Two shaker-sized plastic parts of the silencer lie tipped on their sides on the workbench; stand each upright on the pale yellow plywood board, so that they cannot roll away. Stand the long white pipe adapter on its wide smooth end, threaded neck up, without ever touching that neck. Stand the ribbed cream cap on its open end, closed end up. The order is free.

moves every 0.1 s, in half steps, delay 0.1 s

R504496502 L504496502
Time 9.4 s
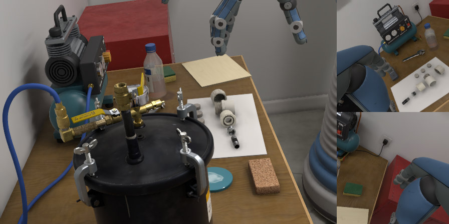C527 R505601674500600500401500512154t526483696i537667699m507668700r478668694e580458741 L541597527500600500599500488154t526517696i537333698m507332700r478331694e581436567

Li499500500m500503500
Li496500500m500531498r500517502
Li493500499m501569477r500566490
Li492500499m503585440r502593454
Li494500499m503560434r504577417
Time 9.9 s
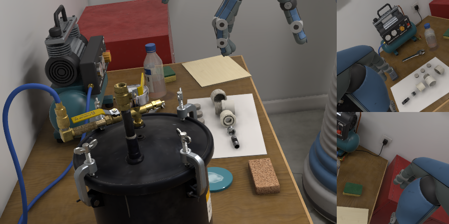C527 R505601674500600500401500512154t526483696i537667699m507668700r478668694e580458741 L541597527500600500599500488140t526517696i533334698m507370694r478360695e581436567

L501496503i497500500m503525454r504534428
Lm501506482
Lm500502490r500500489
Lm500500493
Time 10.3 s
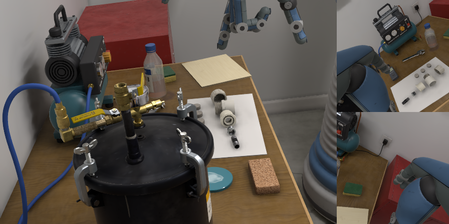C527 R505601674500600500401500512154t526483696i537667699m507668700r478668694e580458741 L541597527500600500599500488110t527518696i527333697m511430627r482435609e581435567

L504496502r500500499e509500480
Le531488451
Le554480424
Le567478411
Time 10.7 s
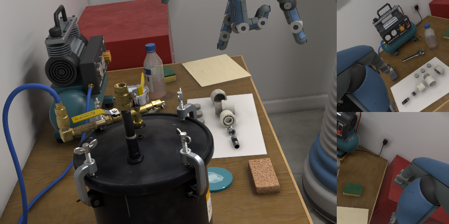C527 R505601674500600500401500512154t526483696i537667699m507668700r478668694e580458741 L541597527500600500599500487110t527518696i527333698m511430620r482436606e583435565

Le572482407
Le576488404
Le576496404
Le577502405
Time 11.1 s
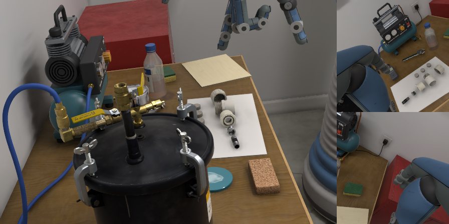C527 R505601674500600500401500512154t526483696i537667699m507668700r478668694e580458741 L541597527501600500599500488110t526518696i527333698m511430620r482435607e594430551

Le576510407
Le575516409
Le574522412
Le572526416
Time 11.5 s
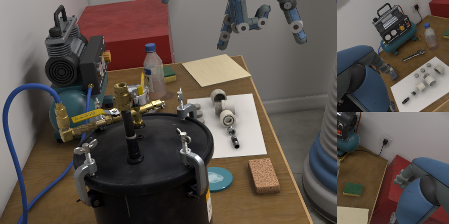C527 R505601674500600500401500512154t526483696i537667699m507668700r478668694e580458741 L541597527501600500599499488110t526518696i527333698m511430620r482435607e607429538

Le566530422
L504496502e561534428
Le555534434
Le549536442
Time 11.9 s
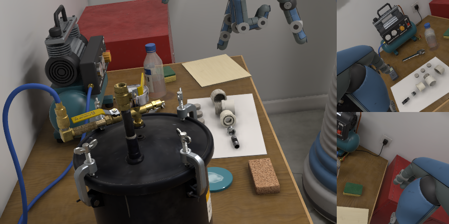C527 R505601674500600500401500512154t526483696i537667699m507668700r478668694e580458741 L541597527501600500599499488110t526518696i527333698m511430620r482435607e619431526

Le543536448
Le535534455
Le530532461
Le523530465
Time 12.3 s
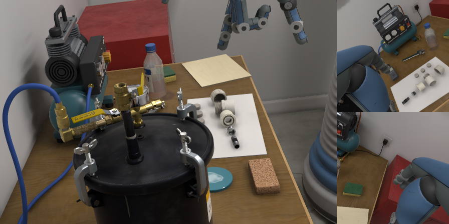C527 R505601674500600500401500512154t526483696i537667699m507668700r478668694e580458741 L541597527500600500599500488110t526518696i527333698m511430620r482435607e626435519

Le519528469
Le517526473
Le513526475
Le511524479
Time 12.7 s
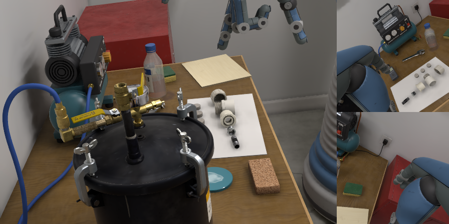C527 R505601674500600500401500512154t526483696i537667699m507668700r478668694e580458741 L541597527500600500599500488110t526518696i527333698m511430620r482435607e631437515

Le509522480
Le507522483
L501500507t500494502i499506502
L494508520497500501500t500489502i499511502e467514503
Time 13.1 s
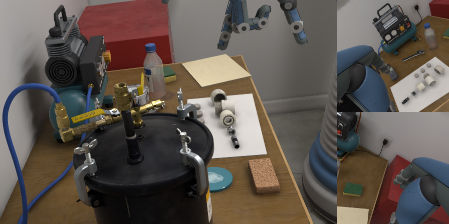C527 R505601674500600500401500512154t526483696i537667699m507668700r478668694e580458741 L541597527500600500599500488110t526518696i527333698m511430620r482435607e634439513

L488520535495498502500t500489501i500511501e431504523
L482528547488496501500t500488500i500512500e391492553
L480534555484496501500t500490500i500511500e359486584
L479536561479494500500t500488500i500513500e339486612
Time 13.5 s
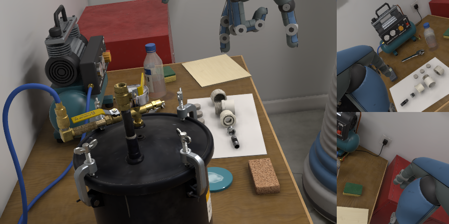C527 R505601674500600500401500512154t526483696i537667699m507668700r478668694e580458741 L539600531500600498599500488089t527504698i527348700m511430620r482435607e627439516

R503498504 L479540566477494501500t500488500i500512500e331494632
L478542567475492500500t500489500i500512500e328508649
L477544569472494501500t500490500i500512500e332522664
L476546571470494500500t500490500i500512500e339536675
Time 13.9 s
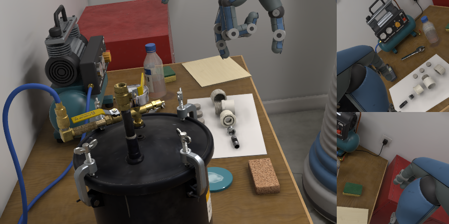C527 R505601675500600500401500512154t526483696i537667699m507668700r478668694e580458741 L535607541501599484600498494064t527488698i527366700m511430620r482435607e595436543

L475548573470494500500t500490500i500505500e352548686
L475548573470492500500t500499500
L475548573472492501500t500496500i501507500m500500498r500500499
L475546573473492499500t499500500i500502500m500500499r499500500
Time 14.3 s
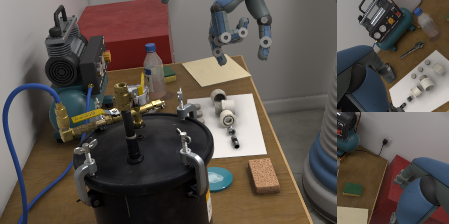C527 R505601675500600500401500512154t526483696i537667699m507668700r478668694e580458741 L530615551502595468600497499052t527480698i527374700m511430620r482435607e573443573

L475546573473494499500t500496500r500500501
L473546572470494500500t500493499i500505499r500500499
L473548572470494500500t501484498i501516498m500500496r500500496
L472548571470494500500t500499500i500499500m500500501r501500500
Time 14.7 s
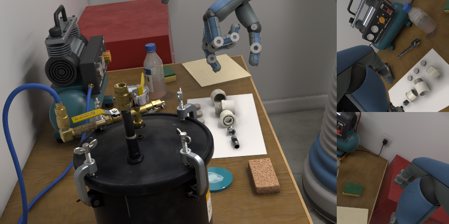C527 R505601675500600500401500512154t526483696i537667699m507668700r478668694e580458740 L527622560504590456600497503046t527476698i527377699m511430619r482435607e564452598

L472548571470492500500i499493501r500500502e494602691
L472546571472494501500i499490501e502602659
L472546574471494503500e501594614
L472546571474494502500e494586562
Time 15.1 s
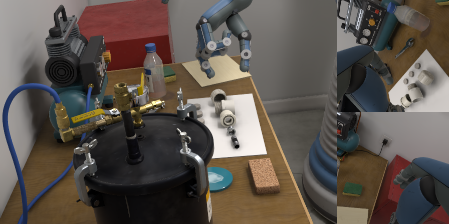C527 R505601675500600500401500512154t526483696i537667699m507668700r478668694e580458740 L523630570507582443600497509044t527474698i527377700m511430620r482435607e562467629

L472546569474494502500e484584521
L474544561481496501500e479572489
L481538553488498501500e476560469
L487524534e480540465
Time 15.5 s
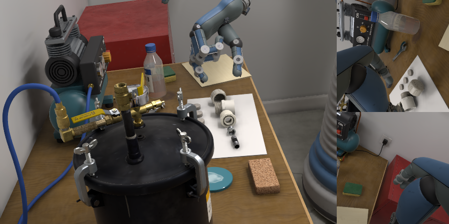C527 R505601675500600500401500512154t526483696i537667699m507668700r478668694e580458740 L518638580509572432599500513045t527474698i527376700m511430620r482435607e561479637

Le487520473
hold
hold
L502496501500500500500
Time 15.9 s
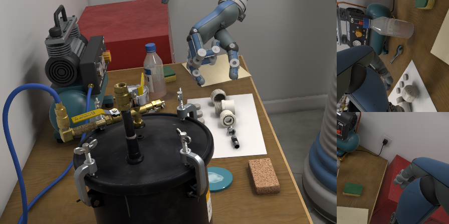C527 R505601675500600500401500512154t526483696i537667699m507668700r478668694e580458740 L516641584510571430599500514045t527474698i527376700m511430620r482435607e559484633

L502496501500500500500
hold
hold
hold
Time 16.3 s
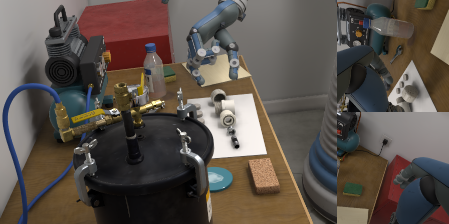C527 R505601675500600500401500512154t526483696i537667699m507668700r478668694e580458740 L516641584510571430599500513045t527474698i527376700m511430620r482435607e559483633

hold
L504492502
hold
L504492502
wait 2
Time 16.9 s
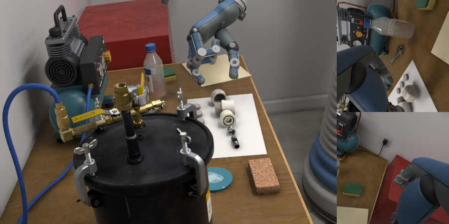C527 R505601675500600500401500512154t526483696i537667699m507668700r478668694e580458740 L516641584509571430599500513045t527474698i527376700m511430620r482435607e559483633

L502512501t500491500i500505500
L502530501
L502554501i500505500
L502568501t500495500i501508500
L502566501t500495500i500505500
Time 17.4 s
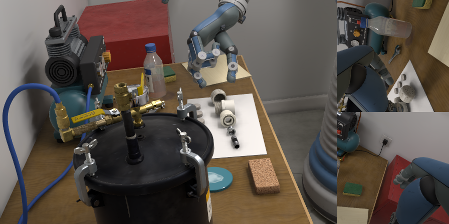C527 R505601675500600500401500512154t526483696i537667699m507668700r478668694e580458740 L516645584510571430599500514035t527466698i527380700m511430620r482435607e558487633

L504554502i500505500
L504530502t500499500i499500500
L504512502t500496499i500505499m500500499r500500498
Lt500499500i500503500m500499500r500500499
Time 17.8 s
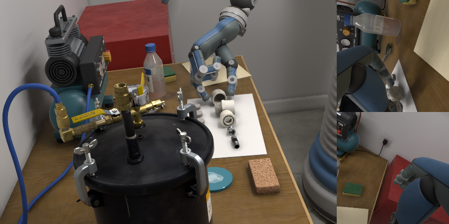C527 R505601675500600500401500512154t526483696i537667699m507668700r478668694e580458740 L516655584510570430599499514028t527462698i527386700m511430620r482435607e557497633

Lt500497500i500503500m500500499
Lt500493499i500506499m500500496r500500497
Lt500496500i501504500m500500501r500500501
Lt500502500i500499500
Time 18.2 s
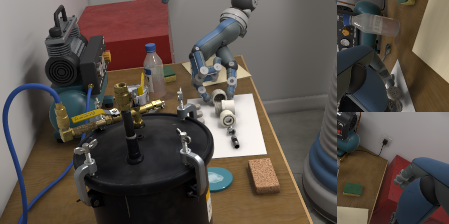C527 R505601675500600500401500512154t526483696i537667699m507668700r478668694e580458740 L516655584509571430599500513022t527458698i527389699m511430618r482435605e557497633

Lt500496499i500504499m500500501r500500501
Lt501490498i501511498m500500495r500500495
Lt501485497i502515497m500501495r500500495
Lm500500495r500500495
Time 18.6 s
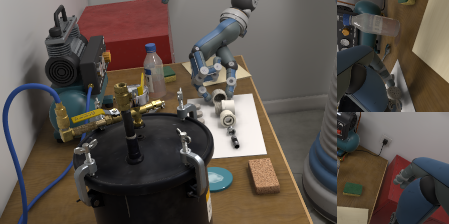C527 R505601675500600500401500512154t526483696i537667699m507668700r478668694e580458740 L516655584509571430599500513020t527457697i528391699m511430616r482435603e557497633

Lt501486497i502514497m500500495r500500495
Lt501486497m500500495
Lm500500495r500499496
Lm500500495r500499496
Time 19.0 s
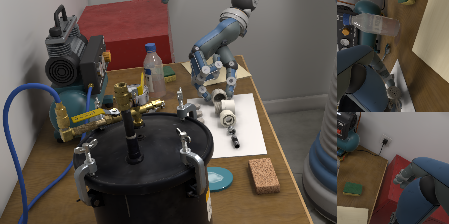C527 R505601675500600500401500512154t526483696i537667699m507668700r478668694e580458740 L516655584509571430599500513019t527456697i528392699m511431610r482435597e557497633

hold
L502486501m500499496r500499496
L502468501
L501440503505498503500m500499497r500498498
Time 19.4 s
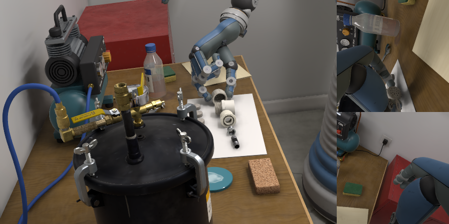C527 R505601675500600500401500512154t526483696i537667699m507668700r478668694e580458740 L516655584509571430599500513020t527456697i528392699m511430604r482434592e557497633

L502410505514494507500m500498498r500498498
L501400516526492511500
L501410532535488514500
L503434549542486515500
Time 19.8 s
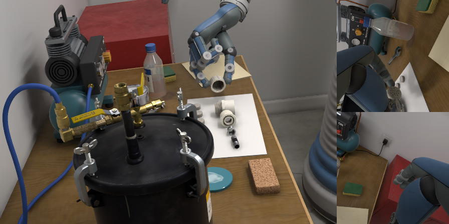C527 R505601675500600500401500512154t526483696i537667699m507668700r478668694e580458740 L516643586507577436599503515021t527456697i528392699m511428602r481432590e558485631

L501456562543486516500
L500470568544486519500
L499478570544486519500
L500482572546486520500
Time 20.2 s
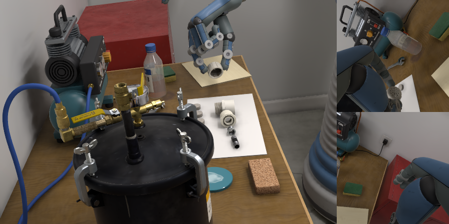C527 R505601675500600500401500512154t526483696i537667699m507668700r478668694e580458740 L516636597503590457597508524021t527456697i528392699m511428602r481432590e559471621

L502486573547486518500e490494416
L502490573547486518500e489504410
L502492573547486518500
L502496573547486518500
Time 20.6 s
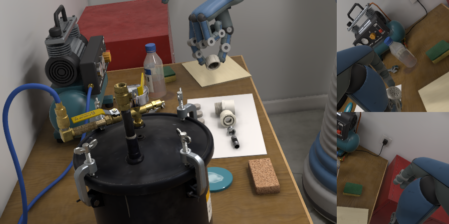C527 R505601675500600500401500512154t526483696i537667699m507668700r478668694e580458740 L515635609495598481594511533021t527456697i528392699m511428602r481432590e558467609

L502496573547486518500
L502500573548486521500
L502502573548488521500
L505506573548488521500
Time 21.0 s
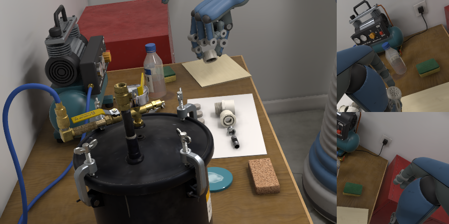C527 R505601675500600500401500512154t526483696i537667699m507668700r478668694e580458740 L514635622485599505589512543021t527456697i528392699m511428602r481432590e557471597

L503508572548488521500
L503514572549488519500
L502518573549488519500
L503526572549488519500
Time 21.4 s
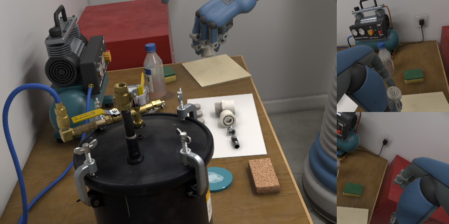C527 R505601675500600500401500512154t526483696i537667699m507668700r478668694e580458740 L514636635473592528585509552021t527456697i528392699m511428602r481432590e555482587

L504532570548486521500
L505544568546486520500
L505560568543488518500
L503568558535492516500
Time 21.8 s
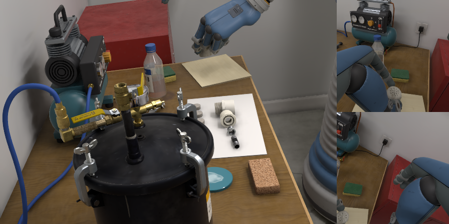C527 R505601675500600500401500512154t526483696i537667699m507668700r478668694e580458740 L513641647461579547580504560021t526456697i528392699m511428602r481432590e553500582

L503568545
L504552527
L504530514
hold
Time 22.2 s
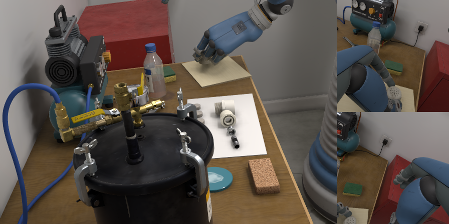C527 R505601675500600500401500512154t526483696i537667699m507668700r478668694e580458740 L513651655455571555578501562021t526456697i528392699m511428602r481432590e554518584

hold
hold
L502498501
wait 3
L501498503
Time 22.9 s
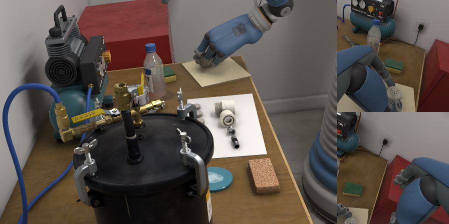C527 R505601675500600500401500512154t526483696i537667699m507668700r478668694e580458740 L513652655456571555578501562021t526456697i528392699m511428602r481432590e554520585

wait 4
L502498501
L502504501
L502508501
L502512501
L502512501
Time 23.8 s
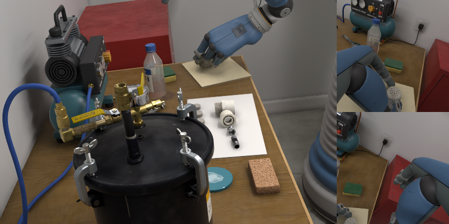C527 R505601675500600500401500512154t526483696i537667699m507668700r478668694e580458740 L513653655456571555578501562021t526456697i528392699m511428602r481432590e554521585

L502512501
L502508501
L502494501
L504494502
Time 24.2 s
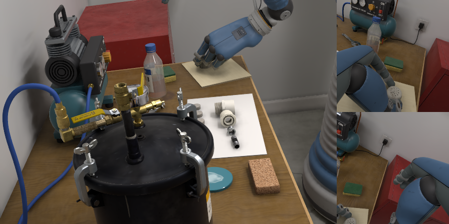C527 R505601675500600500401500512154t526483696i537667699m507668700r478668694e580458740 L513655655455570555578501562021t528456697i528392699m511428602r481432590e554522585

hold
hold
hold
hold
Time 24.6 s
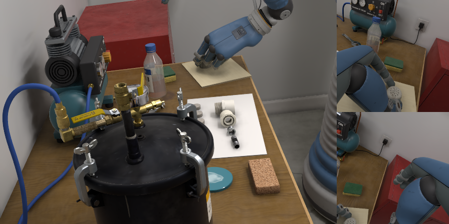C527 R505601675500600500401500512154t526483696i537667699m507668700r478668694e580458740 L513655655456571555578500562021t527456697i528392699m511428602r481432590e554522585

Lt501492499i501508499
Lt500499500i500501500
Lt500501500i500499500
Lt500503500i500498500
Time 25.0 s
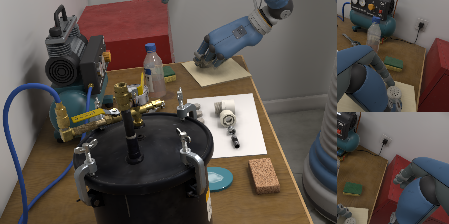C527 R505601675500600500401500512154t526483696i537667699m507668700r478668694e580458740 L513655655456571555578501562022t527457698i528391700m511428602r481432590e554522585

hold
Lt500501500
hold
Lt500502500m500502507r500502507
L504490497t499509500i499494500m500503512r500502508
L509476491t499511500i499492500m500502512r500502509
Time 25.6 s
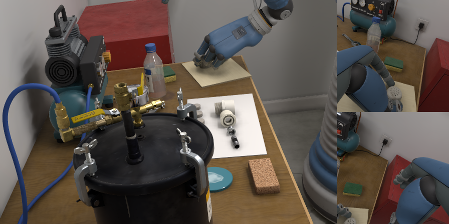C527 R505601675500600500401500512154t526483696i537667699m507668700r478668694e580458740 L513655655456571555578501562025t527460698i528389700m511429606r482433594e554522585

L517452480500498500500i499493500m500500504r500501509
L528424468m500500504r500501508
L534408452496494495500m500500504r500501505
L533404438489486490500m499500506
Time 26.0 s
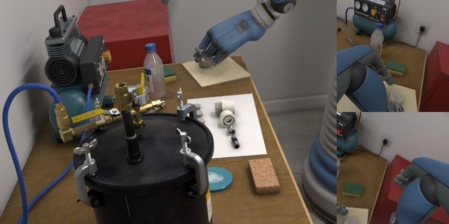C527 R505601675500600500401500512154t526483696i537667699m507668700r478668694e580458740 L515647651455571554578501563038t526470698i527381700m511431615r482435605e554517583

L528418426483478482500r500500501
L519438417478470477500r500500501
L513456412475468475500
L509468410473466474500
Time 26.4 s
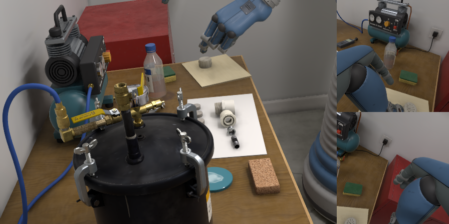C527 R505601675500600500401500512154t526483696i537667699m507668700r478668694e580458740 L520635639457579542569500572039t526470698i527380700m510431619r482435606e554502576

L507474409473466474500
L506478408473466474500
L504480407471466473500e506454497
L499484407472466472500
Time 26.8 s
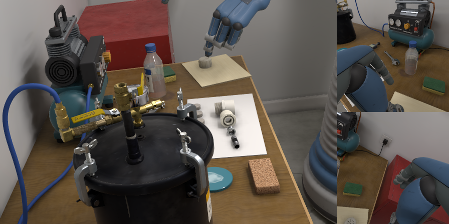C527 R505601675500600500401500512154t526483696i537667699m507668700r478668694e580458740 L521632623462590523555502584039t526470698i527380700m510431619r482435607e555490575

L499486407472466472500t500492500i500507500
L498490406474466473500i501510500
L498490406473466474500t500493500i500505500
L498492406471466473500t500496500i500505500
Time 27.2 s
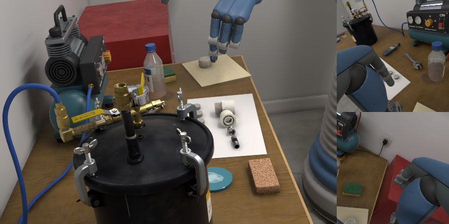C527 R505601675500600500401500512154t526483696i537667699m507668700r478668694e580458740 L521631606474597503539507592029t526464698i527387700m510431619r482435607e557484573

L498496406471466473500t500496499i500504499m500499499r500500499
L498498406471466473500t500498500i500503500m500499500r500501500e494522506
L497502403473466474500t500496499i500504499m500500499r500500499
L497506403473466474500t501491499i501509499m500500496r500499496
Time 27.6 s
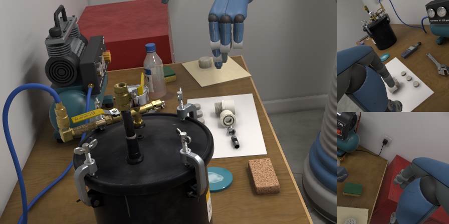C527 R505601675500600500401500512154t526483696i537667699m507668700r478668694e580458740 L521631590490598485523517596024t526460697i528389700m510430619r482436606e557483574

L498512402473468474500t501500500i500501500m500500501r500499500
L497516403474470477500t500497500i500505500m500500499r500500499
L498522409478476482500t499506501i499496501m500500503r500501503
L500524423485484490500
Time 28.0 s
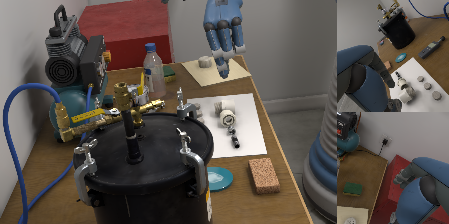C527 R505601675500600500401500512154t526483696i537667699m507668700r478668694e580458740 L522633573509595472509528596017t527456697i528394699m511430617r482435605e556489574

L502520445491492495500t500504501i499496500
L502512470
L502504488497500501500
hold
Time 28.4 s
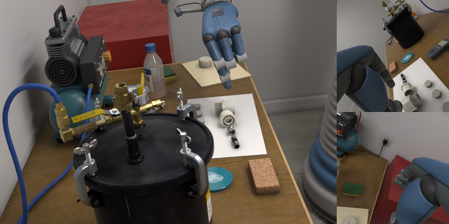C527 R505601674500600500401500512154t526483696i537667699m507668700r478668694e580457740 L522637564514594468504532595024t526460698i528391700m511430619r482436607e555495573

hold
hold
L502512501
L500530500
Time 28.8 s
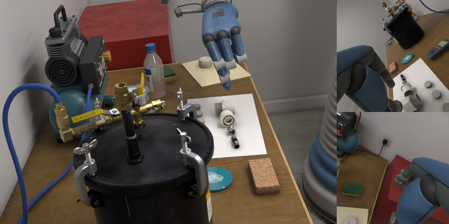C527 R505601675500600500401500512154t526483696i537667699m507668700r478668694e580457740 L522637564514593467505533594024t526460698i528391700m511430619r482436607e555495574

L500554500
L500568500t500498500
L501564503t500495499i500503499m500500499r500500499
L503552504t500499500i500501500m500500501r500499500
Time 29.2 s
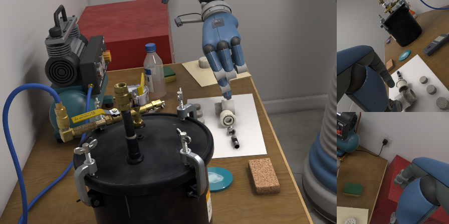C527 R505601675500600500401500512154t526483696i537667699m507668700r478668694e580457740 L521646563515593467504533594023t527459698i528391700m511430619r482436607e554501576

L503530504t500497500i500502500m500500499r500500499
Lt500495499i501504499m500500496r500499496
Lt500501500i500500501m499500500r500500501
Lt499498500i500501501r500500502
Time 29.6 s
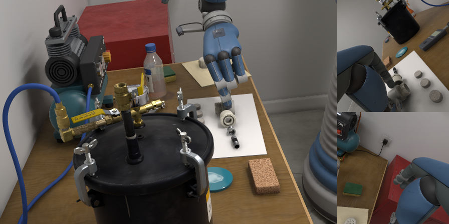C527 R505601675500600500401500512154t526483696i537667699m507668700r478668694e580457740 L521652564514593467505533594016t527454697i528394699m511430617r482435604e554508578

Lt500501500i499498500m500500502r500500502
Lt500495500i500504499m501499498r500500498
Lt501493499i501507499m501501495r500500495
Lt500497500i500503500m500500502r500500501
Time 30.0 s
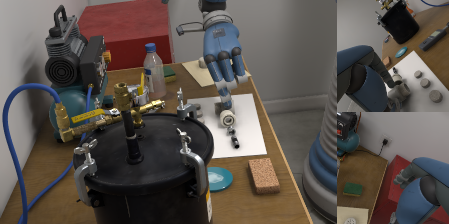C527 R505601675500600500401500512154t526483696i537667699m507668700r478668694e580457740 L521652564514593467505533594016t526454698i528394699m511430617r482435605e554507578

Lt500500499i499500500m500500503r500500502
Lt500497499i500503499m500499500r500499500
Lm500500495r500500495
Lt500496500r500500495
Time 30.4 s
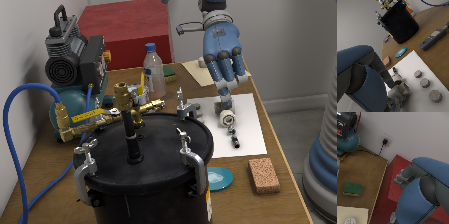C527 R505601675500600500401500512154t526483696i537667699m507668700r478668694e580457740 L521652564514593467505533594015t527453697i528394700m511430617r482435604e554507578

Li500504499m500500495r500500495
Lm500500495r500499496
Lr500499497
Lt500496499m500499497r500499498
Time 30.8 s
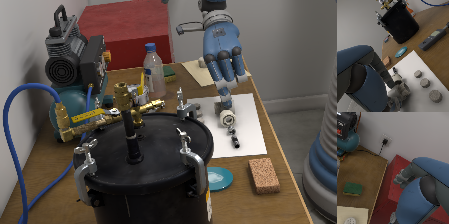C527 R505601675500600500401500512154t526483696i537667699m507668700r478668694e580457740 L521652564514593467505533594014t526453698i528395699m511430610r482434598e554507578

hold
hold
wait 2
L504496500
hold
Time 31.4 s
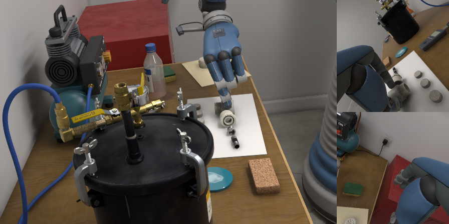C527 R505601675500600500401500512154t526483696i537667699m507668700r478668694e580457740 L521652564514593467505533594014t526452698i528395699m511429608r482433597e554507578

hold
hold
L505494503500506500500
L506492506500514500500
L511492510500528500500
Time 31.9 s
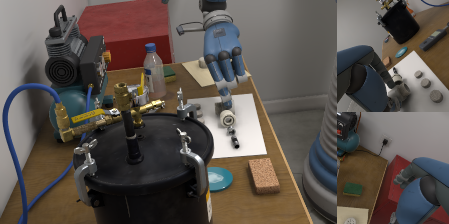C527 R505601675500600500401500512154t526483696i537667699m507668700r478668694e580457740 L521652563514593467505533594014t526452698i528395699m511429608r482433597e554507578

L512492515500538500500
L516494517500546500500
L516494517500548500500
L517496518500548500500
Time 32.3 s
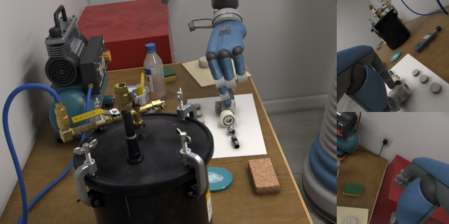C527 R505601675500600500401500512154t526483696i537667699m507668700r478668694e580457740 L523651565508593465522532592012t526451697i528396699m511429608r482433597e554503578

L516498517500546500500
L513500514500538500500
L512500511500530500500e499504506
Le500508500
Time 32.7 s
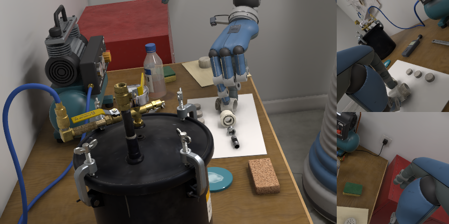C527 R505601675500600500401500512154t526483696i537667699m507668700r478668694e580458740 L524651567498593464546532583011t526450697i528396699m511429608r482433597e554500580

hold
hold
Li500503500
hold
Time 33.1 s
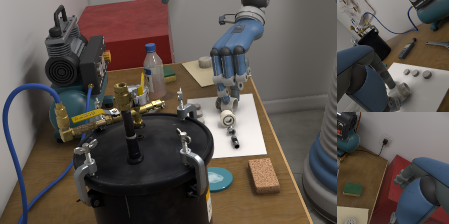C527 R505601675500600500401500512154t526483696i537667699m507668700r478668694e580458740 L525651568495593465552533579011t526450697i528396699m511429608r482433597e554499580

hold
L502500501500500500500
L502496501
hold
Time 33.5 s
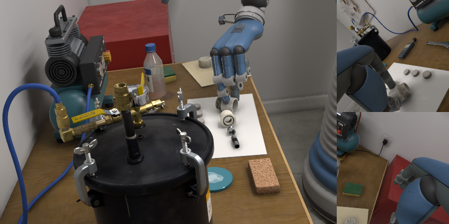C527 R505601675500600500401500512154t526483696i537667699m507668700r478668694e580458740 L525651568495593465552533579011t526450697i528396700m511429608r482433597e554499580

hold
Lt500498500i500505499
L502496501500500500500
hold
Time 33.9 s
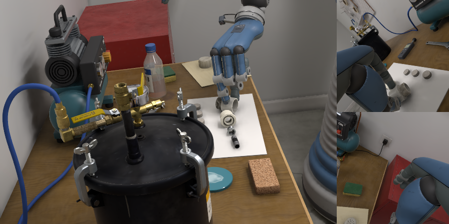C527 R505601675500600500401500512154t526483696i537667699m507668700r478668694e580458740 L525651568495593465552533579011t526450697i528396700m511429608r482433597e554499580

hold
hold
hold
Lt500499500i500502500
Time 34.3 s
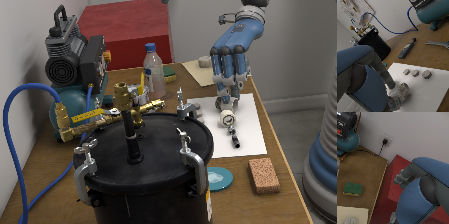C527 R505601675500600500401500512154t526483696i537667699m507668700r478668694e580458740 L525651568495593465552533579011t526450697i528397700m511429608r482433597e554499580

Lt500499500i500499500
Lt500502500i500499500
Lt500503500i500497500
Lt500505500i499496500
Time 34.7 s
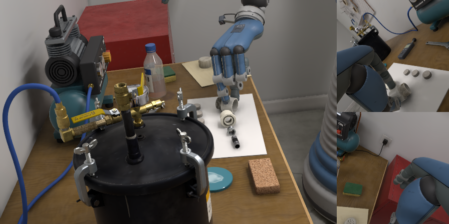C527 R505601675500600500401500512154t526483696i537667699m507668700r478668694e580458740 L525651568495593465552533579012t526450698i528395700m511429608r482433597e554499580

Lt500507500i499495500m500500503r500501503
Lt500506500m500502505r500501506
Lt500504500i500499500m499501508r500501507
Lt500502500m500501506r500501506
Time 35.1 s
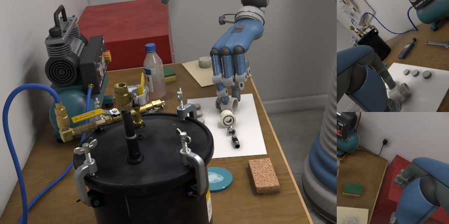C527 R505601675500600500401500512154t526483696i537667699m507668700r478668694e580458740 L525651568495593465552533579021t526457698i527390700m511430611r482434600e554499580

Lm500500504
L502496501500498496500t500507501i499495500m500499503
L497498501498496487500r500500501
L493500501497494476500m499499502
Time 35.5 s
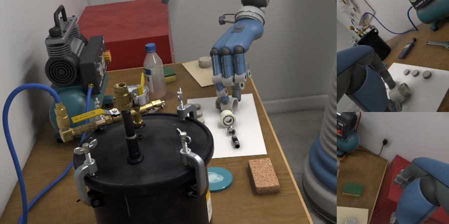C527 R505601675500600500401500512154t526483696i537667699m507668700r478668694e580458740 L525651568495593465552532579024t526460698i528389700m511431618r482435606e554499580

L489504499496492464500
L485504499496492457500m500500501
L482506500497492453500
L481508501497492451500
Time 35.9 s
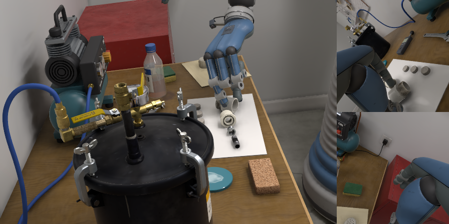C527 R505601675500600500401500512154t526483696i537667699m507668700r478668694e580458740 L524652568512592463554525581032t526465698i527385700m511430619r482435606e554499580

L482512500496492452500
L484514501496492452500
L486514501497492455500
L488512501497494458500t501496499i500502499
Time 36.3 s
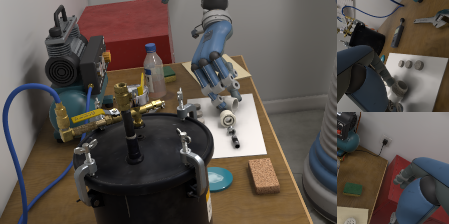C527 R505601675500600500401500512154t526483696i537667699m507668700r478668694e580458740 L522654567540584462554512583032t526465698i527385700m511430620r482435606e553504583

L490510502498496465500t501492499i501506499m500500497r500500498
L496506500500498475500t501496500i500502500m500500499r500500501
Lt500493499i500506500m500500497r500500498
Lt499503500i499499500m500500502r500500501
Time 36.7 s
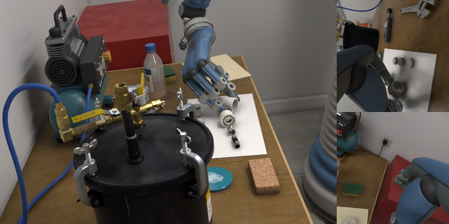C527 R505601675500600500401500512154t526483696i537667699m507668700r478668694e580457740 L521656567560571464552500585025t527460698i528388699m511430618r482435606e553516587

Lt500504500i500499500
L502496501499500502500t500499500i500502500m500500502
L502496501t501490499i501509499m500500496r500500497
Lt500498500i500501500m500500501r500500501
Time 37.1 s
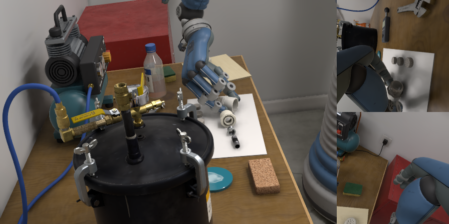C527 R505601675500600500401500512154t526483696i537667699m507668700r478668694e580457740 L521656567560571463552499585026t526461698i527388699m511430619r482435606e553515587

Lt500501500i500499500r500500501
Lt500495499i500505499m500500499r500500499
Lt501488498i502512498m500501495r500500495
Lt501486497i502515497m500501495
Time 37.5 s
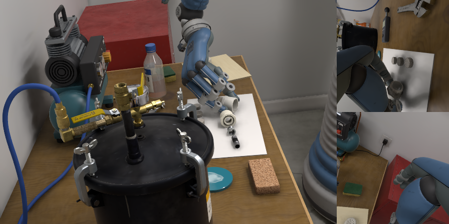C527 R505601675500600500401500512154t526483696i537667699m507668700r478668694e580457740 L521656567560571463552500585022t527458697i528391699m511430619r482435606e553516587

Lt501486497m500500495r500500495
Lt501485497i502514497m500500495r500500495
Lm500500495r500499495
Lm500500495r500499496
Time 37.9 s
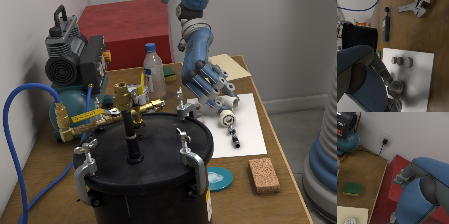C527 R505601675500600500401500512154t526483696i537667699m507668700r478668694e580457740 L521656567560571463552500585019t527457697i528393699m511431612r482435599e553516587

Lm500500495r500499496
Lm500500495r500499496
hold
L502492501m500498497r500498497
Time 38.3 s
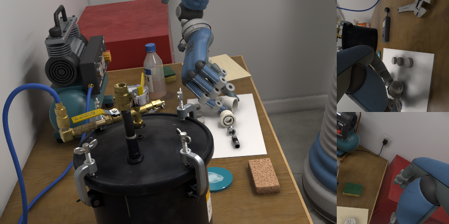C527 R505601675500600500401500512154t526483696i537667699m507668700r478668694e580457740 L521656567560571463552500585019t527456698i528392699m511431605r482434593e553516587

L502478501
L502458501
L503426504505502507500m500499499r500499499
L506404510512502515500
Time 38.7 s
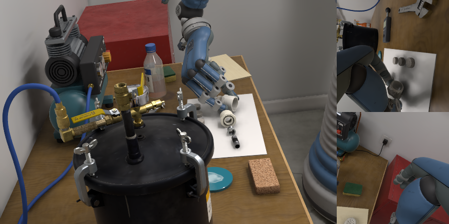C527 R505601675500600500401500512154t526483696i537667699m507668700r478668694e580457740 L521654567560571463552500585020t527456698i528392699m511429602r482432590e553514586

L510404523520504526500
L513418539525504534500
L516442556529504536500
L515460567529502536500
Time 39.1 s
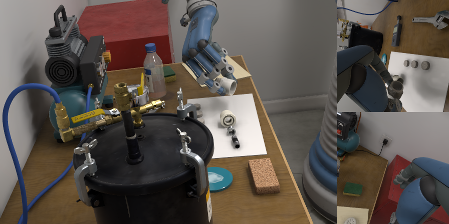C527 R505601675500600500401500512154t526483696i537667699m507668700r478668694e580457741 L521641570549581468555499584020t527456698i528392699m511428602r482431590e555494577

L515472574531502535500
L515480574531502535500
L517484575530504536500
L518488573530504536500
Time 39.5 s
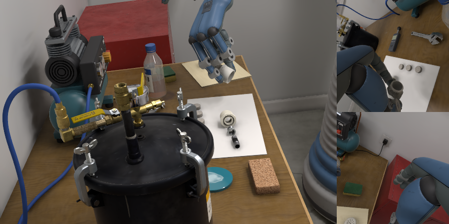C527 R505601675500600500401500512154t526483696i537667699m507668700r478668694e580458741 L522636582530594482557497582020t527456698i528392699m511428602r482431590e558482569

L519492576530504536500e512498464
L517494575530504536500
L517498575530504536500
L517498575532504537500
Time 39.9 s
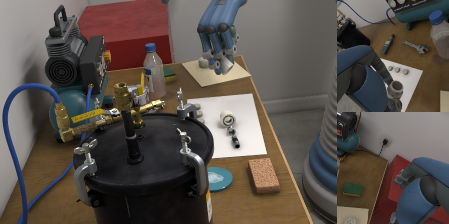C527 R505601675500600500401500512154t526483696i537667699m507668700r478668694e580458741 L523635596506600499561497579020t527456698i528392699m511428602r482431590e561479563

L518502573532504537500
L518504573532504537500
L518508573532504537500e499572472
L516512572532504537500e497586480
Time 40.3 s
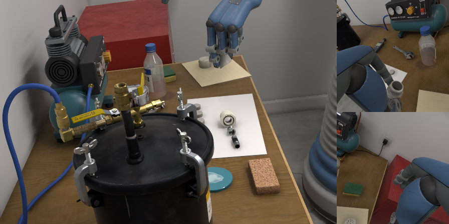C527 R505601675500600500401500512154t526483696i537667699m507668700r478668694e580458741 L524636607487598514563497578020t527456698i528392699m511428602r482431590e561484559

L515518574532506537500e496598486
Re495512497 L515524574531506539500e495608493
L515530569531506539500
L515540567531504539500
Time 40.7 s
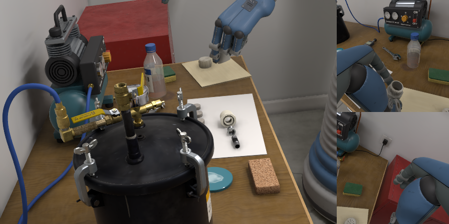C527 R505601675500600500401500512154t526483696i537667699m507668700r478668694e580458741 L525638620468590531566498575020t527456698i528392699m511428602r482431590e560497557

L514554564530504536500
L513568561528504533500
L511570549519504524500
L507562533
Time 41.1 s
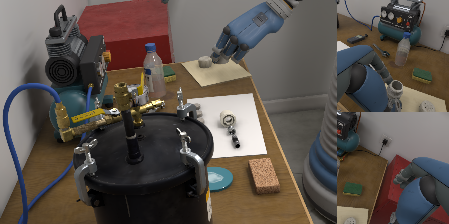C527 R505601675500600500401500512154t526483696i537667699m507668700r478668694e580458740 L526645631452576545568499573020t527456698i528392699m511428602r482431590e560518561

L504540518
hold
hold
hold
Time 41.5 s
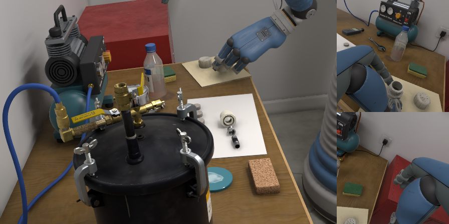C527 R505601675500600500401500512154t526483696i537667699m507668700r478668694e580458740 L526653636448570549569500573020t527456698i528392699m511428602r482431590e560529565

hold
hold
L502502501t502486497i501514497
L502506501
L502510501
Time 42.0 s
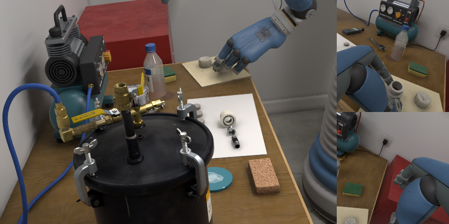C527 R505601675500600500401500512154t526483696i537667699m507668700r478668694e580458740 L526653635449571549569500573020t527456698i528392699m511428601r482431590e560529565

L502512501
L502512501500500500500
L502510501
L504506502
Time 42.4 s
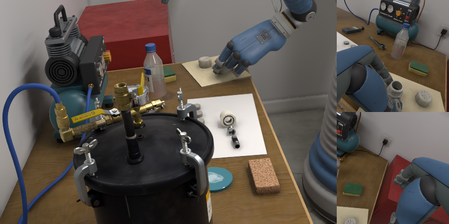C527 R505601675500600500401500512154t526483696i537667699m507668700r478668694e580458740 L526656635449571549569500573020t527456698i528392699m511428602r482431590e560531566

hold
L502496501
hold
hold
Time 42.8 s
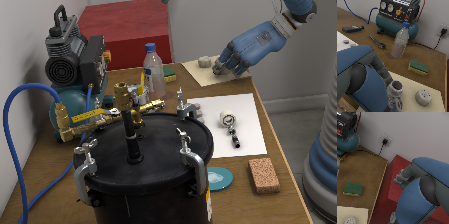C527 R505601675500600500401500512154t526483696i537667699m507668700r478668694e580458740 L526656636448570549569500573020t528456698i528393699m511428602r482431590e561531566

L502496501
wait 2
Lt500491498i501508498
L504496502t500499500i500501500
Lt500501500i500499500
Lt500503500i500498500
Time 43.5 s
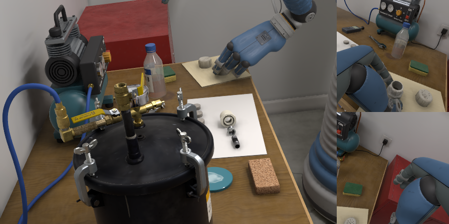C527 R505601675500600500401500512154t526483696i537667699m507668700r478668694e580458740 L526656635449571549569500573022t528457698i528391700m511428602r482431590e560531566

L502498501i500497500
Lt500502500
Lt500502500i500499500m500501503r500501503
Lm500501509r500502508
L504492500t499508500i499494500m500503512r500504510
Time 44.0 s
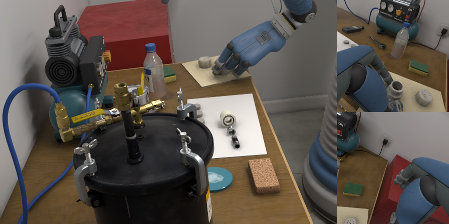C527 R505601675500600500401500512154t526483696i537667699m507668700r478668694e580458740 L526656635449571549569500573026t528461698i528389700m511429603r482432591e561531566

L509482496t499512500i499489500m499501511r500503510
L515464488i499490500m500500503r500501508
L525444479m500500504r500500506
L534424470m500499504
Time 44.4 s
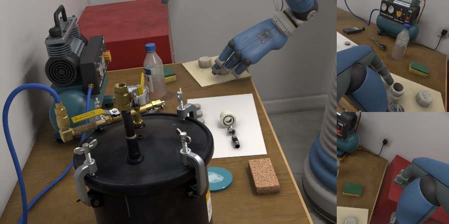C527 R505601675500600500401500512154t526483696i537667699m507668700r478668694e580458740 L528653634449571549569500573042t527472698i526378700m511430614r482435604e561530565

L542410463t500501500m500499505
L543402462
L543404462
L537414468
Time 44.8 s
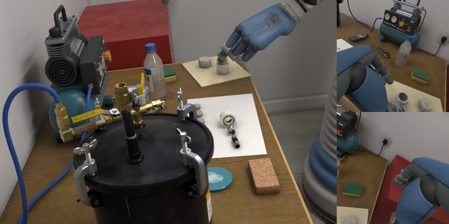C527 R505601675500600500401500512154t526483696i537667699m507668700r478668694e580458740 L534640628449571549569499573044t527473698i526377700m511430619r482435606e561521558

L529432475
L521452482
L514472491
L506486497
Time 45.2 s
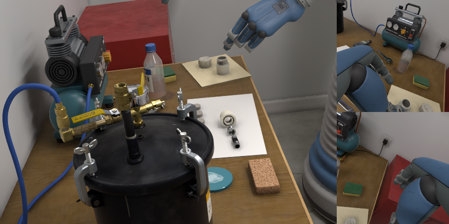C527 R505601675500600500401500512154t526483696i537667699m507668700r478668694e580458741 L538629624449571549569499572044t527473698i526377700m511430620r482435606e563512551

hold
hold
hold
hold
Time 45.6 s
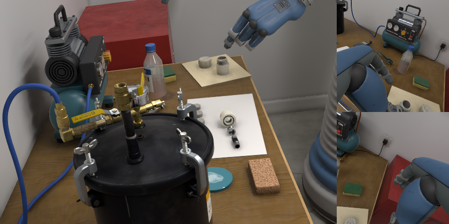C527 R505601675500600500401500512154t526483696i537667699m507668700r478668694e580458741 L539628624449571549569500573044t527473698i526377700m511430620r482435606e564511550

hold
hold
hold
hold
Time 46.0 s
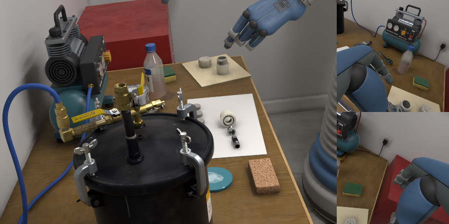C527 R505601674500600500401500512154t526483696i537667699m507668700r478668694e580458740 L539628624449571549569500573044t527473698i526377700m511430620r482435606e564511550

done
